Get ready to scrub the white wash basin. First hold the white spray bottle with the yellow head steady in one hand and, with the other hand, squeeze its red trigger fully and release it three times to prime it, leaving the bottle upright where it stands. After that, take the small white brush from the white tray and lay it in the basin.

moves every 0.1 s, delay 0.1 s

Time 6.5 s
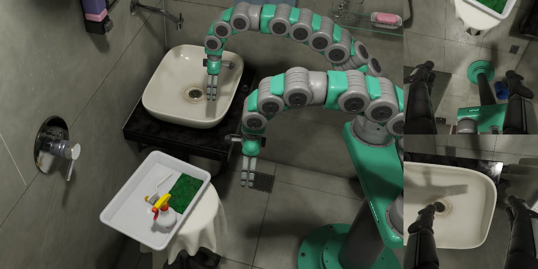C547 R512798601500600500485500401126t500425646i512574647m488574647e570708585 L538772472500600500515500599126t500575645i512426647m488426647e598685463

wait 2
Le499500496
Le499500493
hold
Le499502493
hold
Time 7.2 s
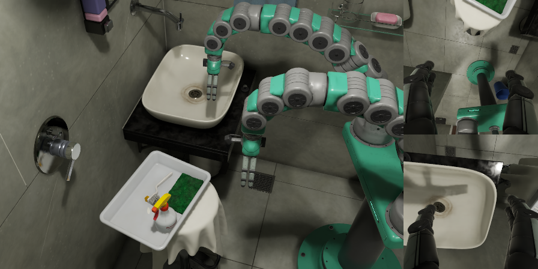C547 R512798601500600500485500401126t500425646i512574647m488574647e570708585 L538772472500600500515500599126t500575645i512426647m488426647e598685462

Le499503492
hold
Le499504493
hold
Le500505494
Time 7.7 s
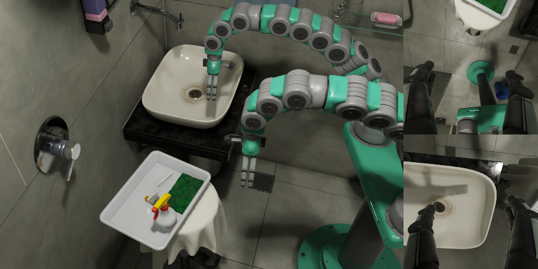C547 R512798601500600500485500401126t500425646i512574647m488574647e570708585 L537772472500600500515500599126t500575645i512426647m488426647e597687458

hold
Le500507495
hold
Lt500499500i500501500m500501500e500507497
R499501496500499501500t500506500i500494500m500494500 L497501498499501502500t500494500i500506500m500506500
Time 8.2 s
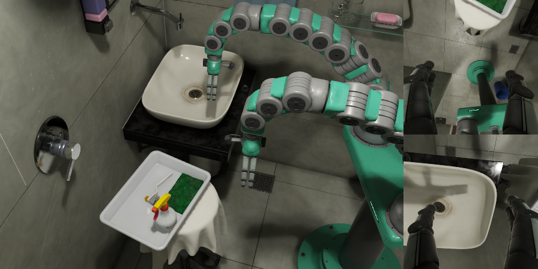C547 R512798601500600500485500401126t500425646i512574647m488574647e570708585 L538772472500600500515500599126t500575645i512426647m488426647e597689455

R498502489499498503500t500512500i500489500m500489500 L494505497499504504500t500488500i500512500m500512500
R496502481499497505500t500511500i500489500m500489500 L491509494498507506500t500489500i500511500m500511500
R495503476499497506500t500509499i500490499m500490499 L488510492498510509500t500491500i500511500m500511500
R495505471499496507500t500507500i500489500m500489500 L485512490498512511500t500493500i500511500m500511500
R494505466498495509500t500506500i500489500m500489500 L483514489498513512500t500494500i500511500m500511500
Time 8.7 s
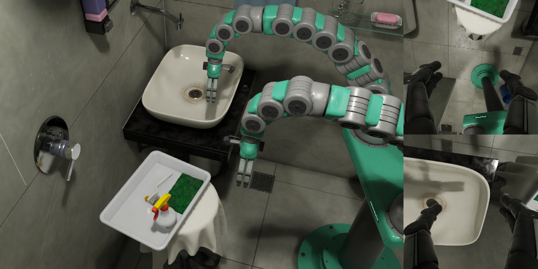C547 R510798595494600499488498401105t500438646i512560647m488560647e572706581 L534775470492600498524504597105t500562646i512440647m488440647e598691453

R492504463498495510500t500506500i500488500m500488500 L481514488498513513500t500494500i500511500m500511500
R492505461498495510500t500506500i500489500m500489500 L482514488498514514500t500494500i500511500m500511500
R492506460498494511500t500507500i500489500m500489500 L482514488498514514500t500493500i500511500m500511500
R493507460498494511500t500508500i500495500m500495500 L482514487498514514500t500492500i500511500m500511500
R491505460498494511500t500509500i500496500m500496500 L482515487498514514500t500491500i500512500m500512500
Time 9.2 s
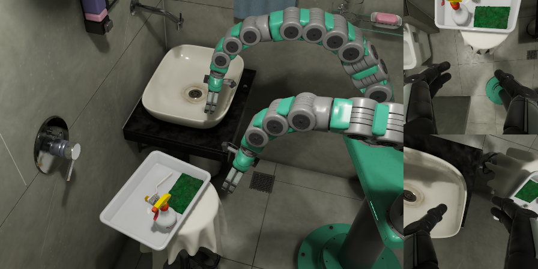C547 R507802575478597494498494400079t500448646i512543647m488543647e577704571 L524782464470595498544516588078t500552646i512457647m488457647e601694445

R492505460498494511500t500509500 L482516487497514514500t500491500i500512500m500512500
R491505460498494511500t500501500i500496500m500496500 L482515487497515514500t500491500i500506500m500506500
R493507460498494510500t500511498i500487498m500487498 L482515487498515514500t500491500i500506500m500506500
R492507460498494510500t500503500i500499500m500499500 L481515487498514514500t500489500
R491506460498494511500t500511498i500495499m500495499 L481516487498514513500t500495500i500501500m500501500
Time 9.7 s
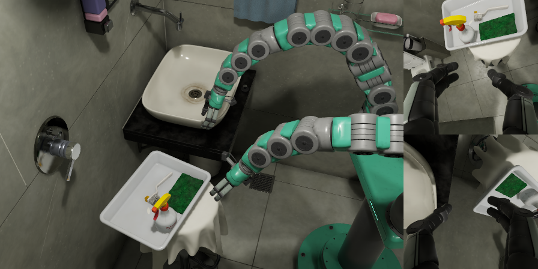C547 R502804554462592488510491401061t500458646i512536646m488536646e581704562 L514789457449586504559532574051t500539646i512470647m488470647e602699436

R492506459497494511500t500498501i500506501m500506501 L482516487498515513500t500491498i500509498m500509498
R492506460497494511500t500497500 L481514486498514514500t500496500i500501500m500501500
R491506460498494511500 L481514486498514514500t500494499i500504499m500504499
R492506460498494511500t500498500i500502500m500502500 L481516487497514514500t500498500i500497500m500497500
R493506462498494510500 L482515488498514513500t500499500i500498500m500498500
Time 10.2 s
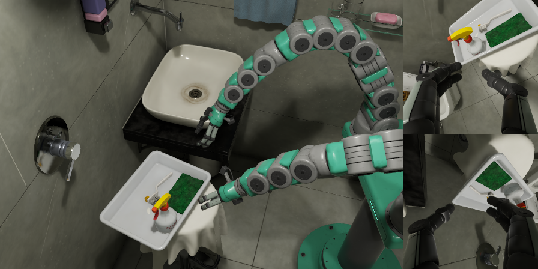C547 R497807534447582480522490403060t500461645i512538647m488538647e581708556 L504797451433573515566550556036t500528645i512476646m488476646e599708426

R493505467498495509500 L483514488498512512500
R493504469498496509500 L484511487498511512500e493526475
R493505467498495509500 L484513488498512512500e485517487
R492507463498495510500 L483516488498514512500
R491507461498494510500 L481518487498514512500
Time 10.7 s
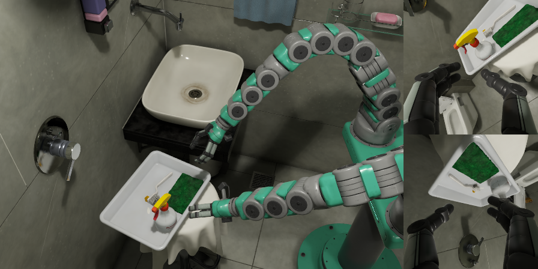C547 R494810515437572472532492406062t500460645i512539647m488539647e579715552 L495803445423558527564566539036t500527645i512474646m488474646e594721414

R492507461498494510500 L480515486498514513500
R492506463498495510500 L480515486498514514500
R494506465498495510500e495529498 L479515485498514514500
R493504469498495509500 L480515486498513514500
R494505472498495508500 L482515487498513513500
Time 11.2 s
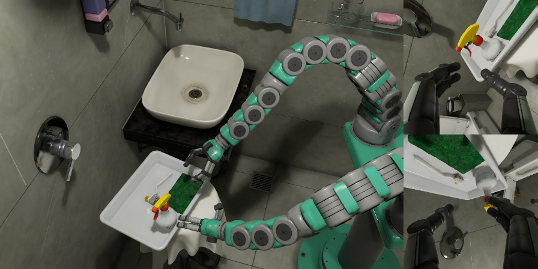C547 R489813495428559463542495410062t500460645i512539647m488539647e576727547 L485811439421543545556581520036t500527645i512474646m488474646e583735406

R494504474498496508500 L482512488498512512500
R495504477498497507500 L485513490498510510500
R496504480499497506500 L486509491498508509500
R497504483499497505500 L490509494499507508500
R497503485499498504500 L491506494499506507500
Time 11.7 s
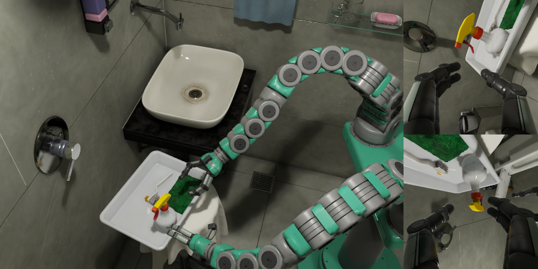C547 R486814482425549457549499413062t500460645i512539647m488539647e575739545 L477817434425531559543590507036t500527645i512474646m488474646e573750399

R497502488499499503500e498506491 L493506496500505505500
R498501493500499502500e497501493 L495504497
Re499500498 L498500498
L500499499500500501500
L500500500
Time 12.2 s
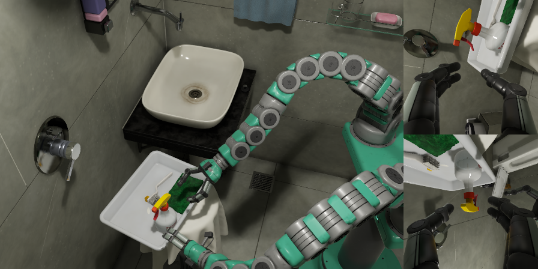C547 R485815477424546454551500414062t500460645i512539647m488539647e575743541 L474819432427526564536593503036t500527645i512474646m488474646e570757396

hold
R499501500t500502500i500498500m500498500 Lt500498500i500502500m500502500
R494506497t500505500i500495500m500495500 L494502504t500495500i500504500m500504500
R487513494500501500500t500505500e492510483 L487504507i500504500m500504500
R481519490t500505500i500495500m500495500e487513472 L481506511500501500500t500495500i500504500m500504500
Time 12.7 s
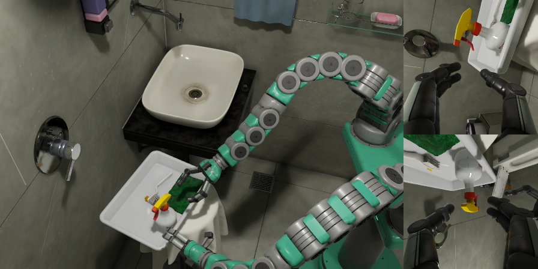C547 R484816477423545454551500414058t500462645i512537647m488537647e574744541 L473819432427526564536593503033t500525645i512476646m488476646e569758397

R476523488500501500500t500505500i500495500m500495500e485516467 L478507512t500495500i500504500m500504500
R474521488t500505500i500495500m500495500 L478506514t500495500i500504500m500504500
R476517487500501500500t500505500i500495500m500495500 L481503515500500500500t500495500i500504500m500504500
R479513488t500505500i500494500m500494500 L485502514t500495500i500504500m500504500
R482510490t500505500i500494500m500494500 L488502512t500495500i500504500m500504500
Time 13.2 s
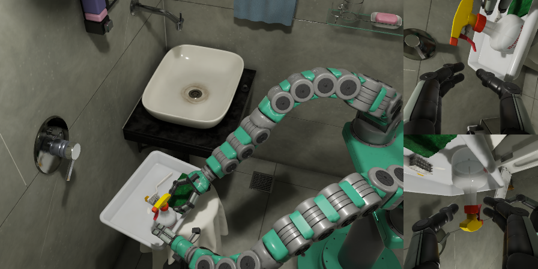C547 R473826471423546455550500414044t500469645i512530647m488530647e567751525 L463822439428526565536593503019t500518645i512481646m488481646e561764403

R487508493t500505500i500494500m500494500 L491502510t500495500i500504500m500504500
R491505494t500505500i500494500m500494500 L493501507t500495500i500504500m500504500
R495503497t500505500i500494500m500494500 L496500504t500495500i500504500m500504500
Rt500505500i500494500m500494500 Lt500495500i500504500m500504500
Rt500505500i500494500m500494500 Lt500495500i500504500m500504500
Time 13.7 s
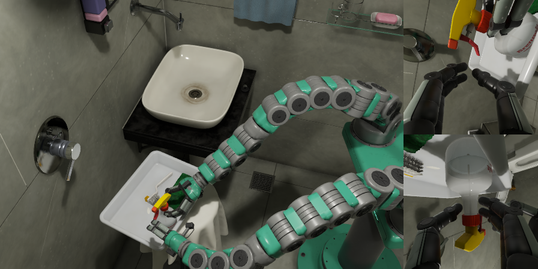C547 R467829467423546456550500413027t500477645i512521647m488521647e563755518 L458823443428526565536593503006t500510645i512487646m488487646e558767407

Rt500501499i500499499m500498499 Li500504500m500504500
Rt500510496i500493497m500492497 Li500504500m500504500
Rt500519492i500486494m500485494 Li500504500m500504500
Rt500526488i500480492m500480492 Li500499500m500499500
R499500500 Lt500494497i500504498m500504498
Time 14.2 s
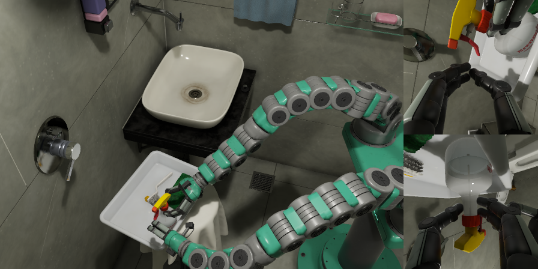C547 R467829467423546456550500413022t500479645i512518646m488519647e563755518 L458823443428526565536593503000t500505645i512493646m488493646e558767408

Rt500524489 Lt500486492i500510495m500510495
R500500500 Lt500479487i500516492m500516492
Lt500484491i500513494m500513494
Lt500492496i500507497m500507497
L499501501t500499500i500501500m500501500
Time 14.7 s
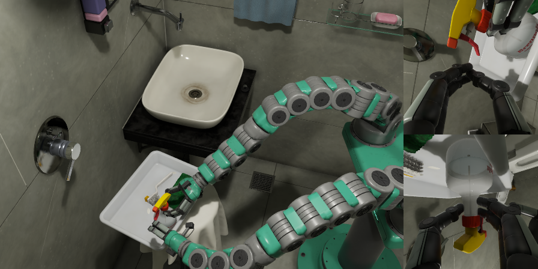C547 R467829467423546456550500413020t500480645i512518646m488517646e563755518 L458823443428526564536593503000t500500643i512496645m488496645e558767408

L495502508t500502501i500498501m500498501
L492504517t500502500
L497506521
R499500499 L506506520
L511505518
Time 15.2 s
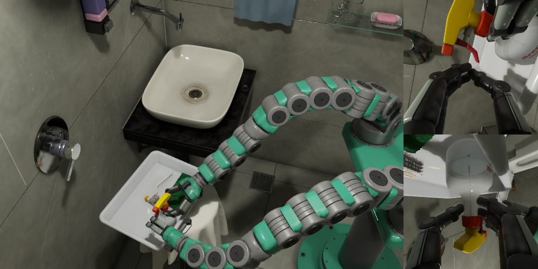C547 R467829467423546456550500413020t500480645i512518646m488517646e563755518 L456824449428526565536593503000t500503644i512494646m488494646e557768412

R499500499 L511505518t500499500
L508503514t500491497i500508497m500507497
R499501497 Lt500483491i500516493m500513494
R499501496 Lt500479487i500520490m500517491
L502502505t500482488
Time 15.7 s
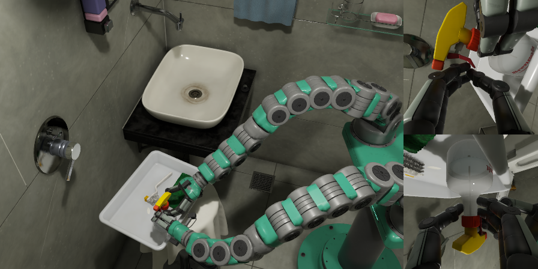C547 R467829468423546456550500413020t500480645i512518646m488516646e563754518 L460826454427526564536593503000t500499643i512492646m488495646e558766415

hold
L503502507t500485490
L504502509
Lt500487491i500517492m500515493
Ri500482494m500485494 Lt500493495i500512495m500509496
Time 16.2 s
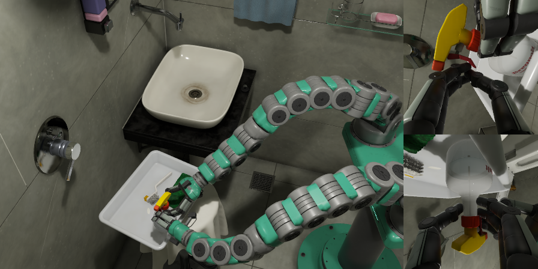C547 R467829468423546456550500413020t500479645i512517645m488516646e563754518 L460826455427526564536593504000t500497642i512493646m488495645e558766415

Lt500498498i500507497m500504498
Lt500505501i500503499m500499500
L502502506t500505502i500502500m500498501
L497500499i500503499
R499501496 L491498490t500502501
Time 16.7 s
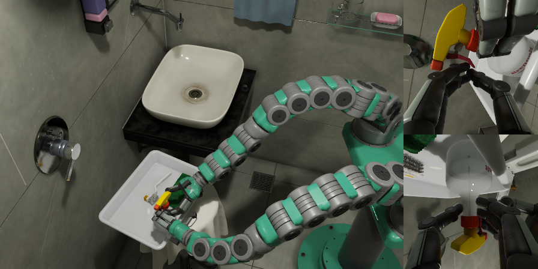C547 R467829468423546456550500413020t500479645i512517645m488515645e563754519 L461826455427526564536593504000t500501643i512490647m488494646e558766415

L488496484
R500501498 L489496484t500498499i500505498m500502499
L492496489t500489495i500512495m500509496
Lt500482488i500518491m500516491
L504502506t500482488i500517491m500516491
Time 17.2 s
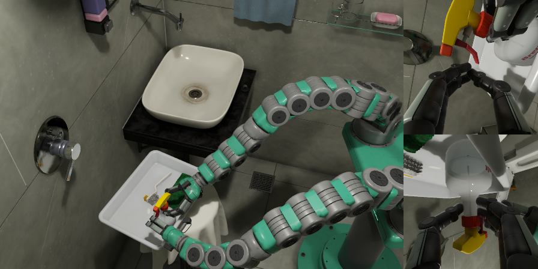C547 R466829467423546456550500413020t500480645i512517646m488516646e563755518 L456824448428526565536593503000t500501643i512494646m488494646e556768411

R500500499 L509504514m500515492
L513506521t500484490
R499500498 L513505521t500483490m500515493
L510504517t500486491i500514493m500513494
Lt500492495i500509496m500508496
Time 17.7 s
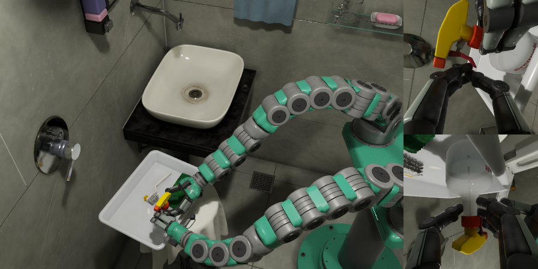C547 R467829468423546456550500413020t500479645i512517646m488516646e563754518 L460826454427526564536593503000t500498641i512495645m488496645e558766415

Lt500498499i500506498m500503499
Lt500504502i500501500m500498501
L502502506t500505502i500501500m500498501
L497500499
R499502495 L491498490
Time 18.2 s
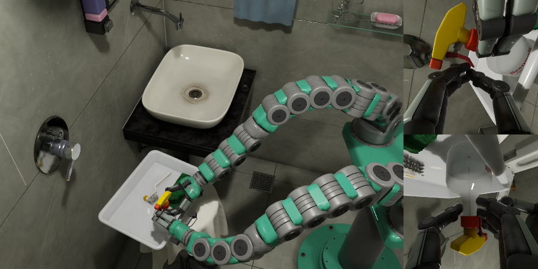C547 R467829468423546456549500413020t500479645i512517645m488515645e563754519 L461826455427526564536593503000t500500643i512491647m488494646e558765415

R500502496 L488495483
R500501497 L488495483
L492496489
L497499495t500502500i500502499
L504502505
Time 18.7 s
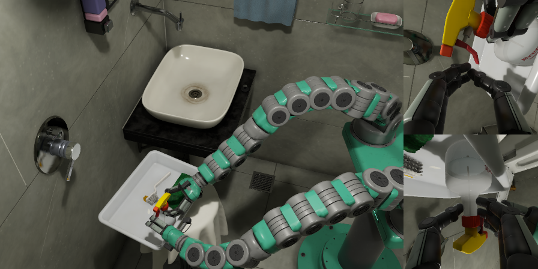C547 R466829467423546456550500413020t500479645i512517646m488516646e563755518 L456824449428526565536593503000t500502643i512493646m488493646e556768411

L509505513
R500500499 L512505520t500500501
R499500499 L513505522t500499501
R499501497 L510504518t500492497i500508497m500506497
Lt500483491i500515493m500513494
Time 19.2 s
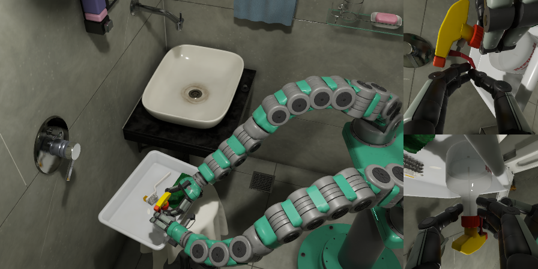C547 R467829468423546456550500413020t500479645i512517646m488516646e563754518 L460825454427526564536593503000t500503644i512492646m488493646e558766415

Lt500480487i500522490m500518491
L502502506t500483489
hold
Lt500486491i500520490
hold
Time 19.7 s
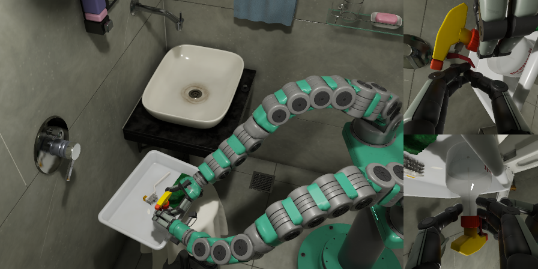C547 R467829468423546456549500413020t500479645i512516645m488515645e563754519 L461826455427526564536593504000t500495640i512492646m488496645e558765415

Lt500490494i500517492m500512494
Lt500496498i500512495m500507497
Lt500502500i500507497m500502499
Lt500507502i500503499m500498501
R498501495t500526488i500484494m500487495 L498501499t500506502
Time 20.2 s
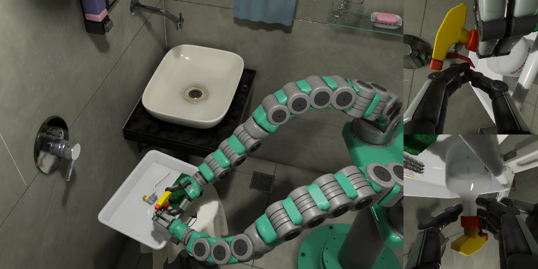C547 R467829468423546456549500413020t500479645i512516645m488515645e563754519 L461826455427526564536593504000t500498641i512490647m488494646e558765415

R499501495 L492498491t500505502
R499501496 L487495483
R500501497 L487493481i500504499
L490494484t500497498i500508497m500503498
Ri500483494m500484494 Lt500488494i500514494m500511495
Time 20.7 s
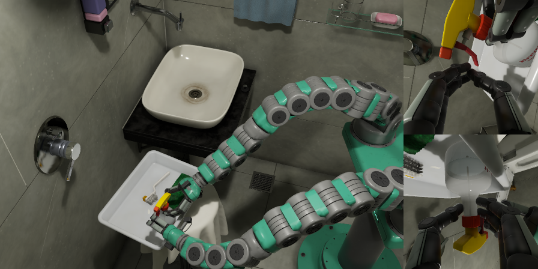C547 R466829467423546456550500413020t500480644i512517646m488517646e563755518 L456823448428526565536593503000t500501642i512493646m488494646e557767412

Lt500482488i500518490m500516491
L499499500t500483490i500517491
hold
Li500515492m500514493
Lt500487492i500514493m500513494
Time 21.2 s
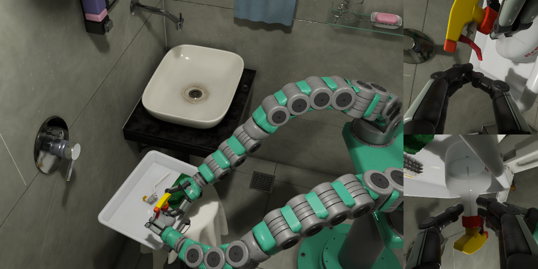C547 R466829467423546456550500413020t500480644i512517646m488517646e563755518 L455823447428526565536593503000t500497641i512496645m488497644e556768410

Rt500513495i500491497m500491497 L501499495t500492495i500509495m500508496
Rt500499500i500499500m500499500 L504497486t500498499i500504499m500503499
Ri500501500m500501500 L508493475t500504502i500499501m500498501
Rt500499500i500502500m500502500 L512489467t500506502i500498501m500497501e512492479
Rt500499500i500502500m500502500 L516487464
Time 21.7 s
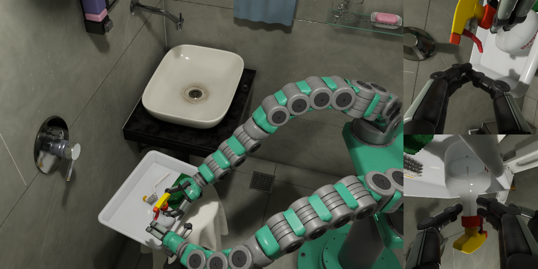C547 R467829467423546456550500413024t500477645i512518646m488518647e563755518 L458821440428526564536593503000t500500642i512494646m488495646e558767406

Rt500498500i500503500m500503500 L518486465
R500500500t500491500i500510500m500511499 L518486466
Rt500486500i500513500m500513499 L517488470
R504497503m500510500 L514489473
R512492507t500496500 L511490477t500501501
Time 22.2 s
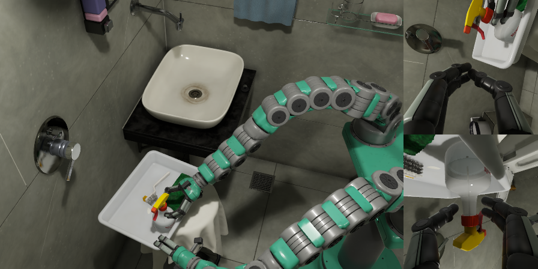C547 R467829468423545456550500413046t500466645i512529646m488529646e563755518 L467814423428526564536593503000t500503643i512494646m488493646e566760394

R521486513t500501500 L509491482
R528483520501501499500m500501500e520481535 L508493486t500497499i500503498m500503499
R526485522503502497500e517479531 L505495491t500488494i500511495m500511496
R515491521505503495500e508478518 Lt500485492i500513494m500513494
R506497519507503493500e500476503 Lt500493496i500507497m500506497
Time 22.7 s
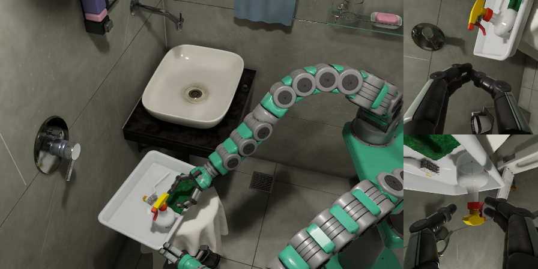C547 R477823476423548459548502412050t500465645i512533646m488533647e570748530 L470811416428526564536593503000t500501642i512495645m488495646e570757388

R502498519508504493500e496474494 Lt500501500i500501500m500500499
R499497518507504493500 Lt500504502i500498501m500498501
R498499516507503494500 Lt500503501
R498501515507503494500 L500500500
R498501514507503494500 Lt500501500
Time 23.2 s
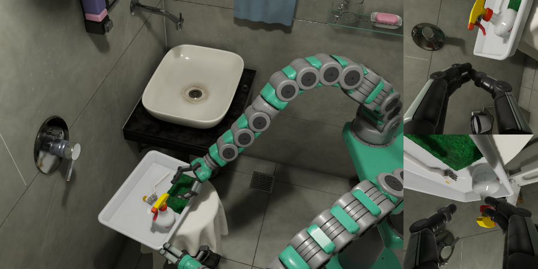C547 R478822485426561470543508410050t500465645i512533646m488533647e568736528 L470811416428526564536593503000t500503643i512494646m488493646e570757387

R497501515506503494500
R496502516507501494500 Lt500500501
R495503516508500493500 Lm500501500
R493502516508499493500 Li500501500
R492504517509497492500
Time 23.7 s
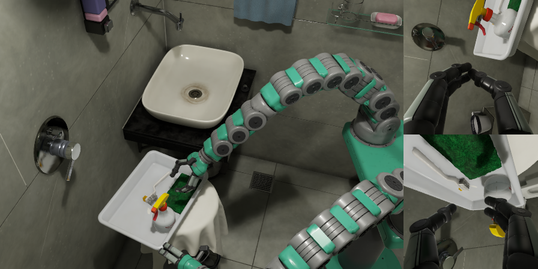C547 R476823493432571481541515410050t500465645i512533646m488533647e568731520 L470811416428526565536593503000t500503643i512494646m488493647e570757387

R489506520510493491500
R485506521511490490500 Li500501499
R482505521511488491500 Lm500501499
R482506519511487491500
R484507517510487491500
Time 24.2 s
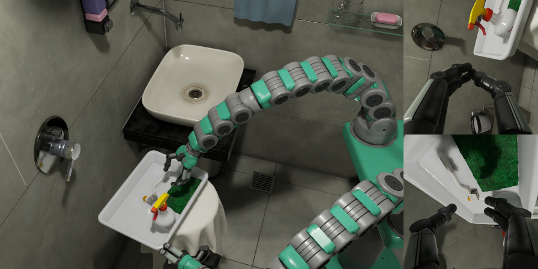C547 R469827504447584487557524421050t500465645i512533646m488533647e561736525 L470811416428526564536593503000t500503644i512494646m488494646e570757387

R485505516509488492500 Lm500501500
R486505514507489493500
R487503512506491495500
R490504509506492495500
R492502507505494496500
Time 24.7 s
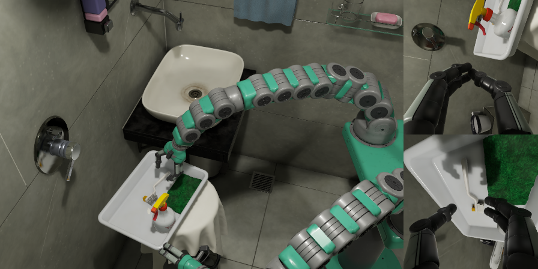C547 R462829511460591490574526438050t500465645i512533646m488533647e549747535 L470811416428526564536593503000t500503644i512494646m488494647e570757387

R494504507504495497500
R495502505503497498500
hold
hold
R500499500
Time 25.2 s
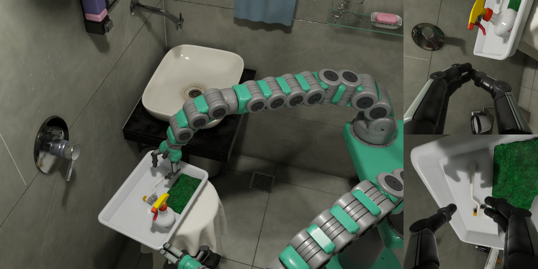C547 R460831513465594493579525444050t500465645i512533646m488533647e544756537 L470811416428526564536593503000t500503644i512494646m488494647e570757387

hold
R498506500t500505500i500495500m500494500
R495517500t500511500i500490500m500490500
R492526499t500503500i500498500m500497500
R490529498t500511498i500491499m500491498
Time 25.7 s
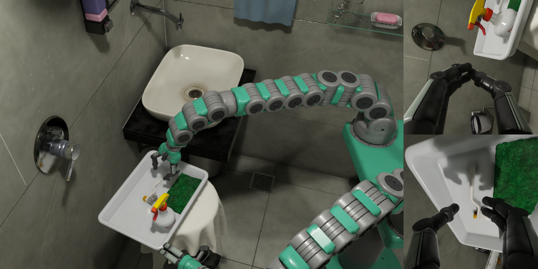C547 R459835513465594493579525444038t500472645i512527646m488526647e544758537 L470811416428526564536593503000t500503644i512494646m488494647e570757387

R491530498t500503500i500497500m500496500
R493527499t500503501i500496501
R494521499t500507499i500494499m500494499
R496515499t500500501i500499500m500500501
R497508500m500501500
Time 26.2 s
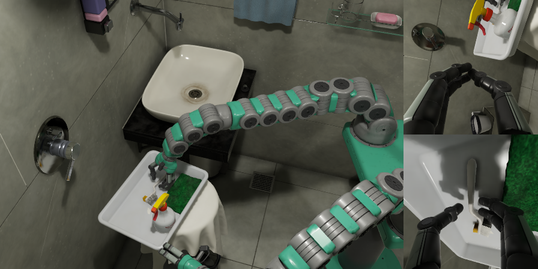C547 R455848512465594493579525444024t500479645i512521646m488520646e540775535 L470811416428526564536593503000t500503644i512494646m488494647e570757387

hold
Ri500502501
R500502500m500501500
Ri500503502
Rt500501500
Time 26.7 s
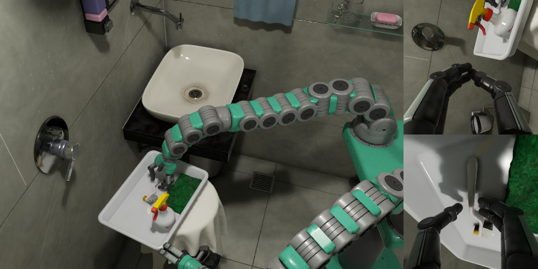C547 R454849513465593493579526444028t500476646i512521646m488522646e540778535 L470811416428526564536593503000t500503644i512494646m488494647e570757387

Rt500506500i500497501m500496500
Ri500496501
Rt500506499i500496500m500496500
Rt500506499i500496500m500496500
Rt500505500i500496500m500496500
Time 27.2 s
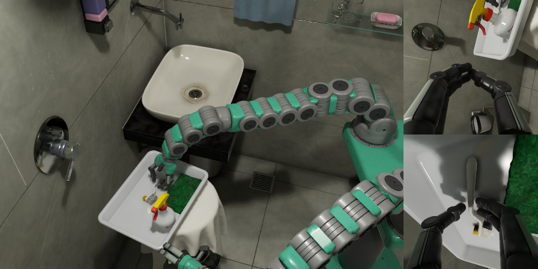C547 R455849513465593493579525444017t500483645i512516646m488518646e540778535 L470811416428526564536593503000t500503644i512494646m488494647e570757387

Rt500504500m500496500
Rt500504500i500497500m500496500
Rt500505500i500497501m500496500
Rt500499500i500501500m500496500
Rt500499500m500496500
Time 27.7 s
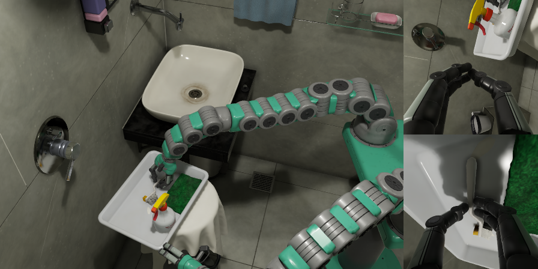C547 R455849513465593493579526444007t500488646i512512647m488512646e540778535 L470811416428526564536593503000t500503644i512494646m488494647e570757387

Rm500496500
Rm500495501
Rm500495500
Rt500502500m500500499
Rt500508497i500497499m500497497
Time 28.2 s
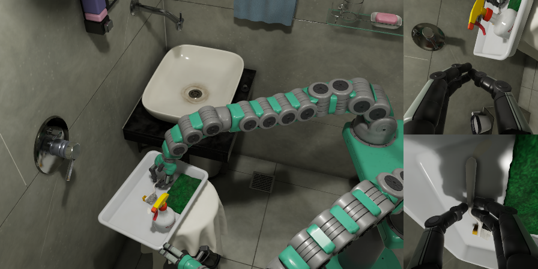C547 R455849513465593493579526444006t500487646i512513646m488507647e540778535 L470811416428526564536593503000t500503644i512494646m488494647e570757387

Rt500512495i500494498m500494497
R500501500t500511495i500492497m500493497
Ri500491497m500492497
hold
R500502500t500510495
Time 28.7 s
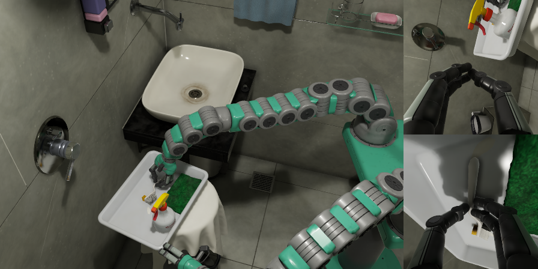C547 R454849513465593493579526444003t500490645i512512645m488507646e540778535 L470811416428526564536593503000t500503644i512494646m488494647e570757387

Rt500511495
R500502500t500512495i500491497m500492497
Rt500514493i500490496m500491496
Rt500515493i500489496m500490496
hold
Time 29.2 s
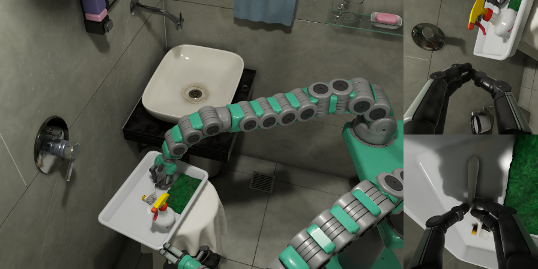C547 R455849513465593493579526444002t500489645i512512645m488506646e540778535 L470811416428526564536593503000t500503644i512494646m488494647e570757387

hold
R502492501
R504481501
R506468501
R509460502
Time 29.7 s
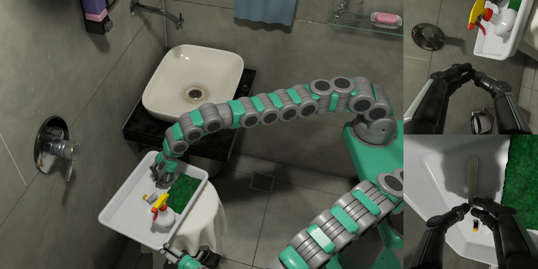C547 R456845513465593493579526444001t500491645i512511646m488506646e540774535 L470811416428526565536593503000t500503644i512494646m488494647e570757387

R511453504i500488495m500490496
R512449508e512447505
R515453517500501499500
R516457526500502500500
R517471539500504499500
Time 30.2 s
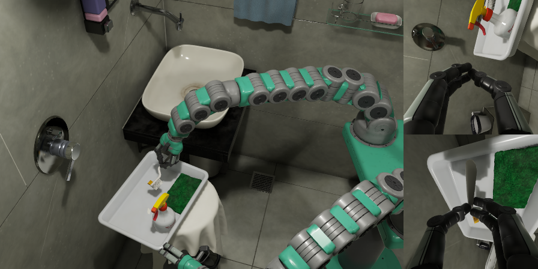C547 R462822518465593494578526443000t500492644i512511646m488505646e546748538 L470811416428526565536593503000t500503644i512494646m488494647e570757387

R519482546500505499500i500487495m500489495
R518489552500505500500
R517494553500505500500
R517497554500505499500
R518496553500505499500
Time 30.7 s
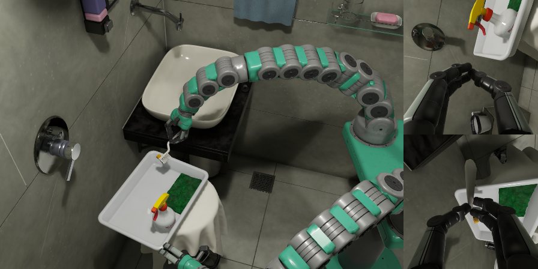C547 R471814543464593496573526437000t500492644i512510646m488505646e555729549 L470811416428526565536593503000t500503644i512494646m488494647e570757387

R518496553500505499500
R517497553500506499500
R516495553501506500500
R518497553501505500500
R518497554500505500500
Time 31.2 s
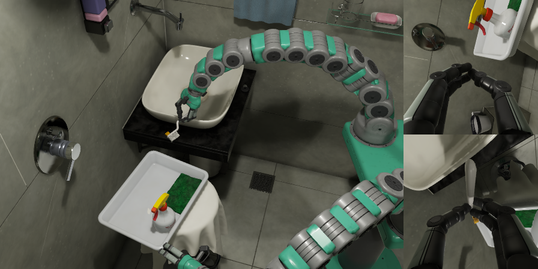C547 R480812570464593500567526430000t500492644i512510646m488505646e561721564 L470811416428526565536593503000t500503644i512494646m488494647e570757387

R517496553500505499500
R517496553500506499500
R517496554501506500500
R517497554501505500500t500511495i500487494
R517499554500505500500
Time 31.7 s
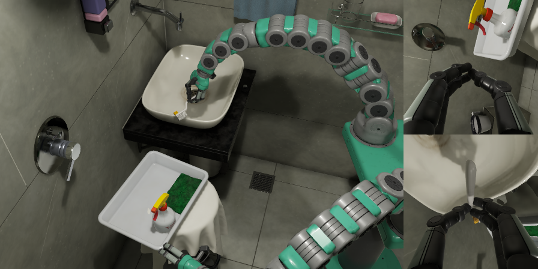C547 R488810598464593503560526424000t500492644i512510646m488505646e567716581 L470811416428526565536593503000t500503644i512494646m488494647e570757387

R516506553500505500500
R514513552500505500500
R511522549501504499500
R508529546501504500500
R505536540
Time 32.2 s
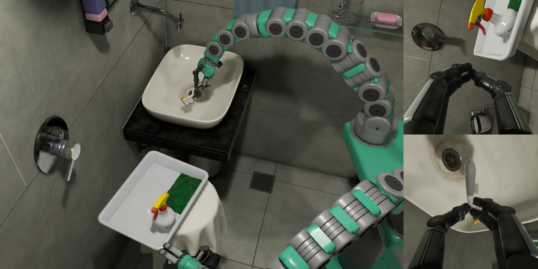C547 R495816625465593506554525420000t500492644i512510646m488505646e571719599 L470811416428526564536593503000t500503644i512494646m488494647e570757387

R504540534500502500500
R502540529
R500536525
R500533521501501500500
R501530517
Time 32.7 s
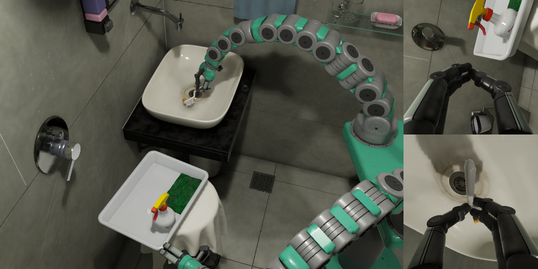C547 R496836641465594506552525418000t500492644i512510646m488505646e568734612 L470811416428526564536593503000t500503644i512494646m488494647e570757387

R501523514500501501500
R501520512
R500515509t500513494i500492497
R500511506m500492496
R499505504
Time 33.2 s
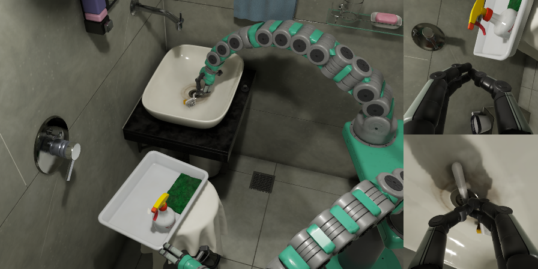C547 R496846647465593507551525418000t500496643i512504643m488502645e566744618 L470811416428526564536593503000t500503644i512494646m488494647e570757387

Rt500510495m500491496
Ri500495498
R500500500t500510495
hold
Rt500506497i500498499m500494497
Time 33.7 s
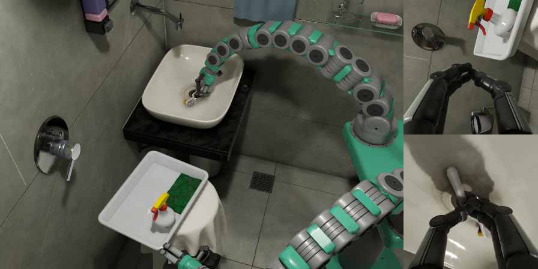C547 R496848648465593507551525418000t500497643i512504644m488502645e566745619 L470811416428526564536593503000t500503644i512494646m488494647e570757387

Rt500501499i500502501m500498499
R501494500t500496501i500505502m500503501
R504485499t500485502i500515503m500515502
R506475499t500477502i500520502m500523502
R508469498t500476501i500521501m500525501
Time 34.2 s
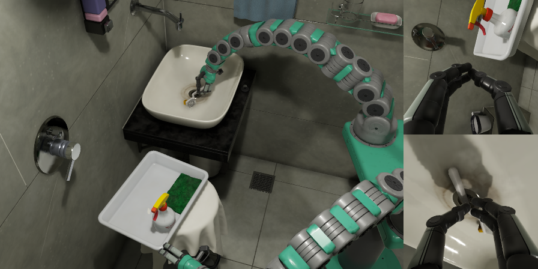C547 R497843648464593507551526418007t500487645i512513646m488510647e567743618 L470811416428526565536593503000t500503644i512494646m488494647e570757387

R510463498t500485500
R512456498
R512453498m500503499
R510454498
R508456499
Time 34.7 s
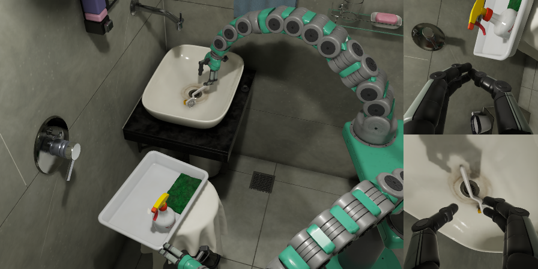C547 R502822647464593507551526418045t500468645i512530647m488531647e575727616 L470811416428526565536593503000t500503644i512494646m488494647e570757387

R507461499
R507467499
R506470499
R505475499
R504481499
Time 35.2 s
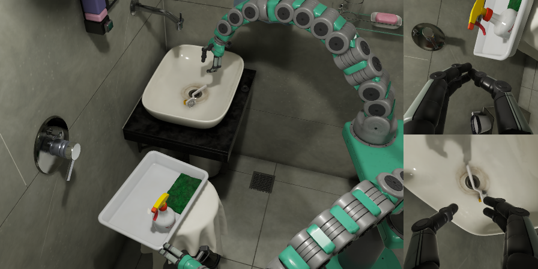C547 R506804646464593507551526418046t500468645i512531647m488531646e581714614 L470811416428526565536593503000t500503644i512494646m488494647e570757387

R502488499
hold
hold
hold
hold
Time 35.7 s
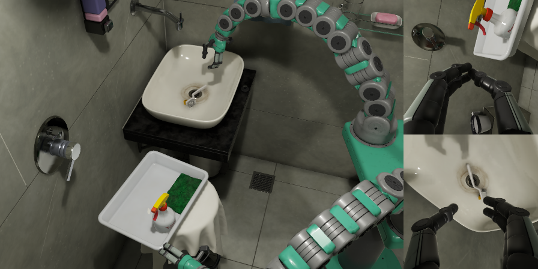C547 R507799646465593507551525418046t500468645i512531647m488531646e583711613 L470811416428526564536593503000t500503644i512494646m488494647e570757387

hold
hold
hold
hold
hold
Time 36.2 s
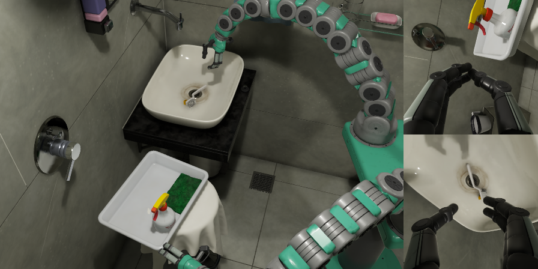C547 R507799646465593507551525418046t500468645i512531647m488531646e583711613 L470811416428526564536593503000t500503644i512494646m488494647e570757387

done
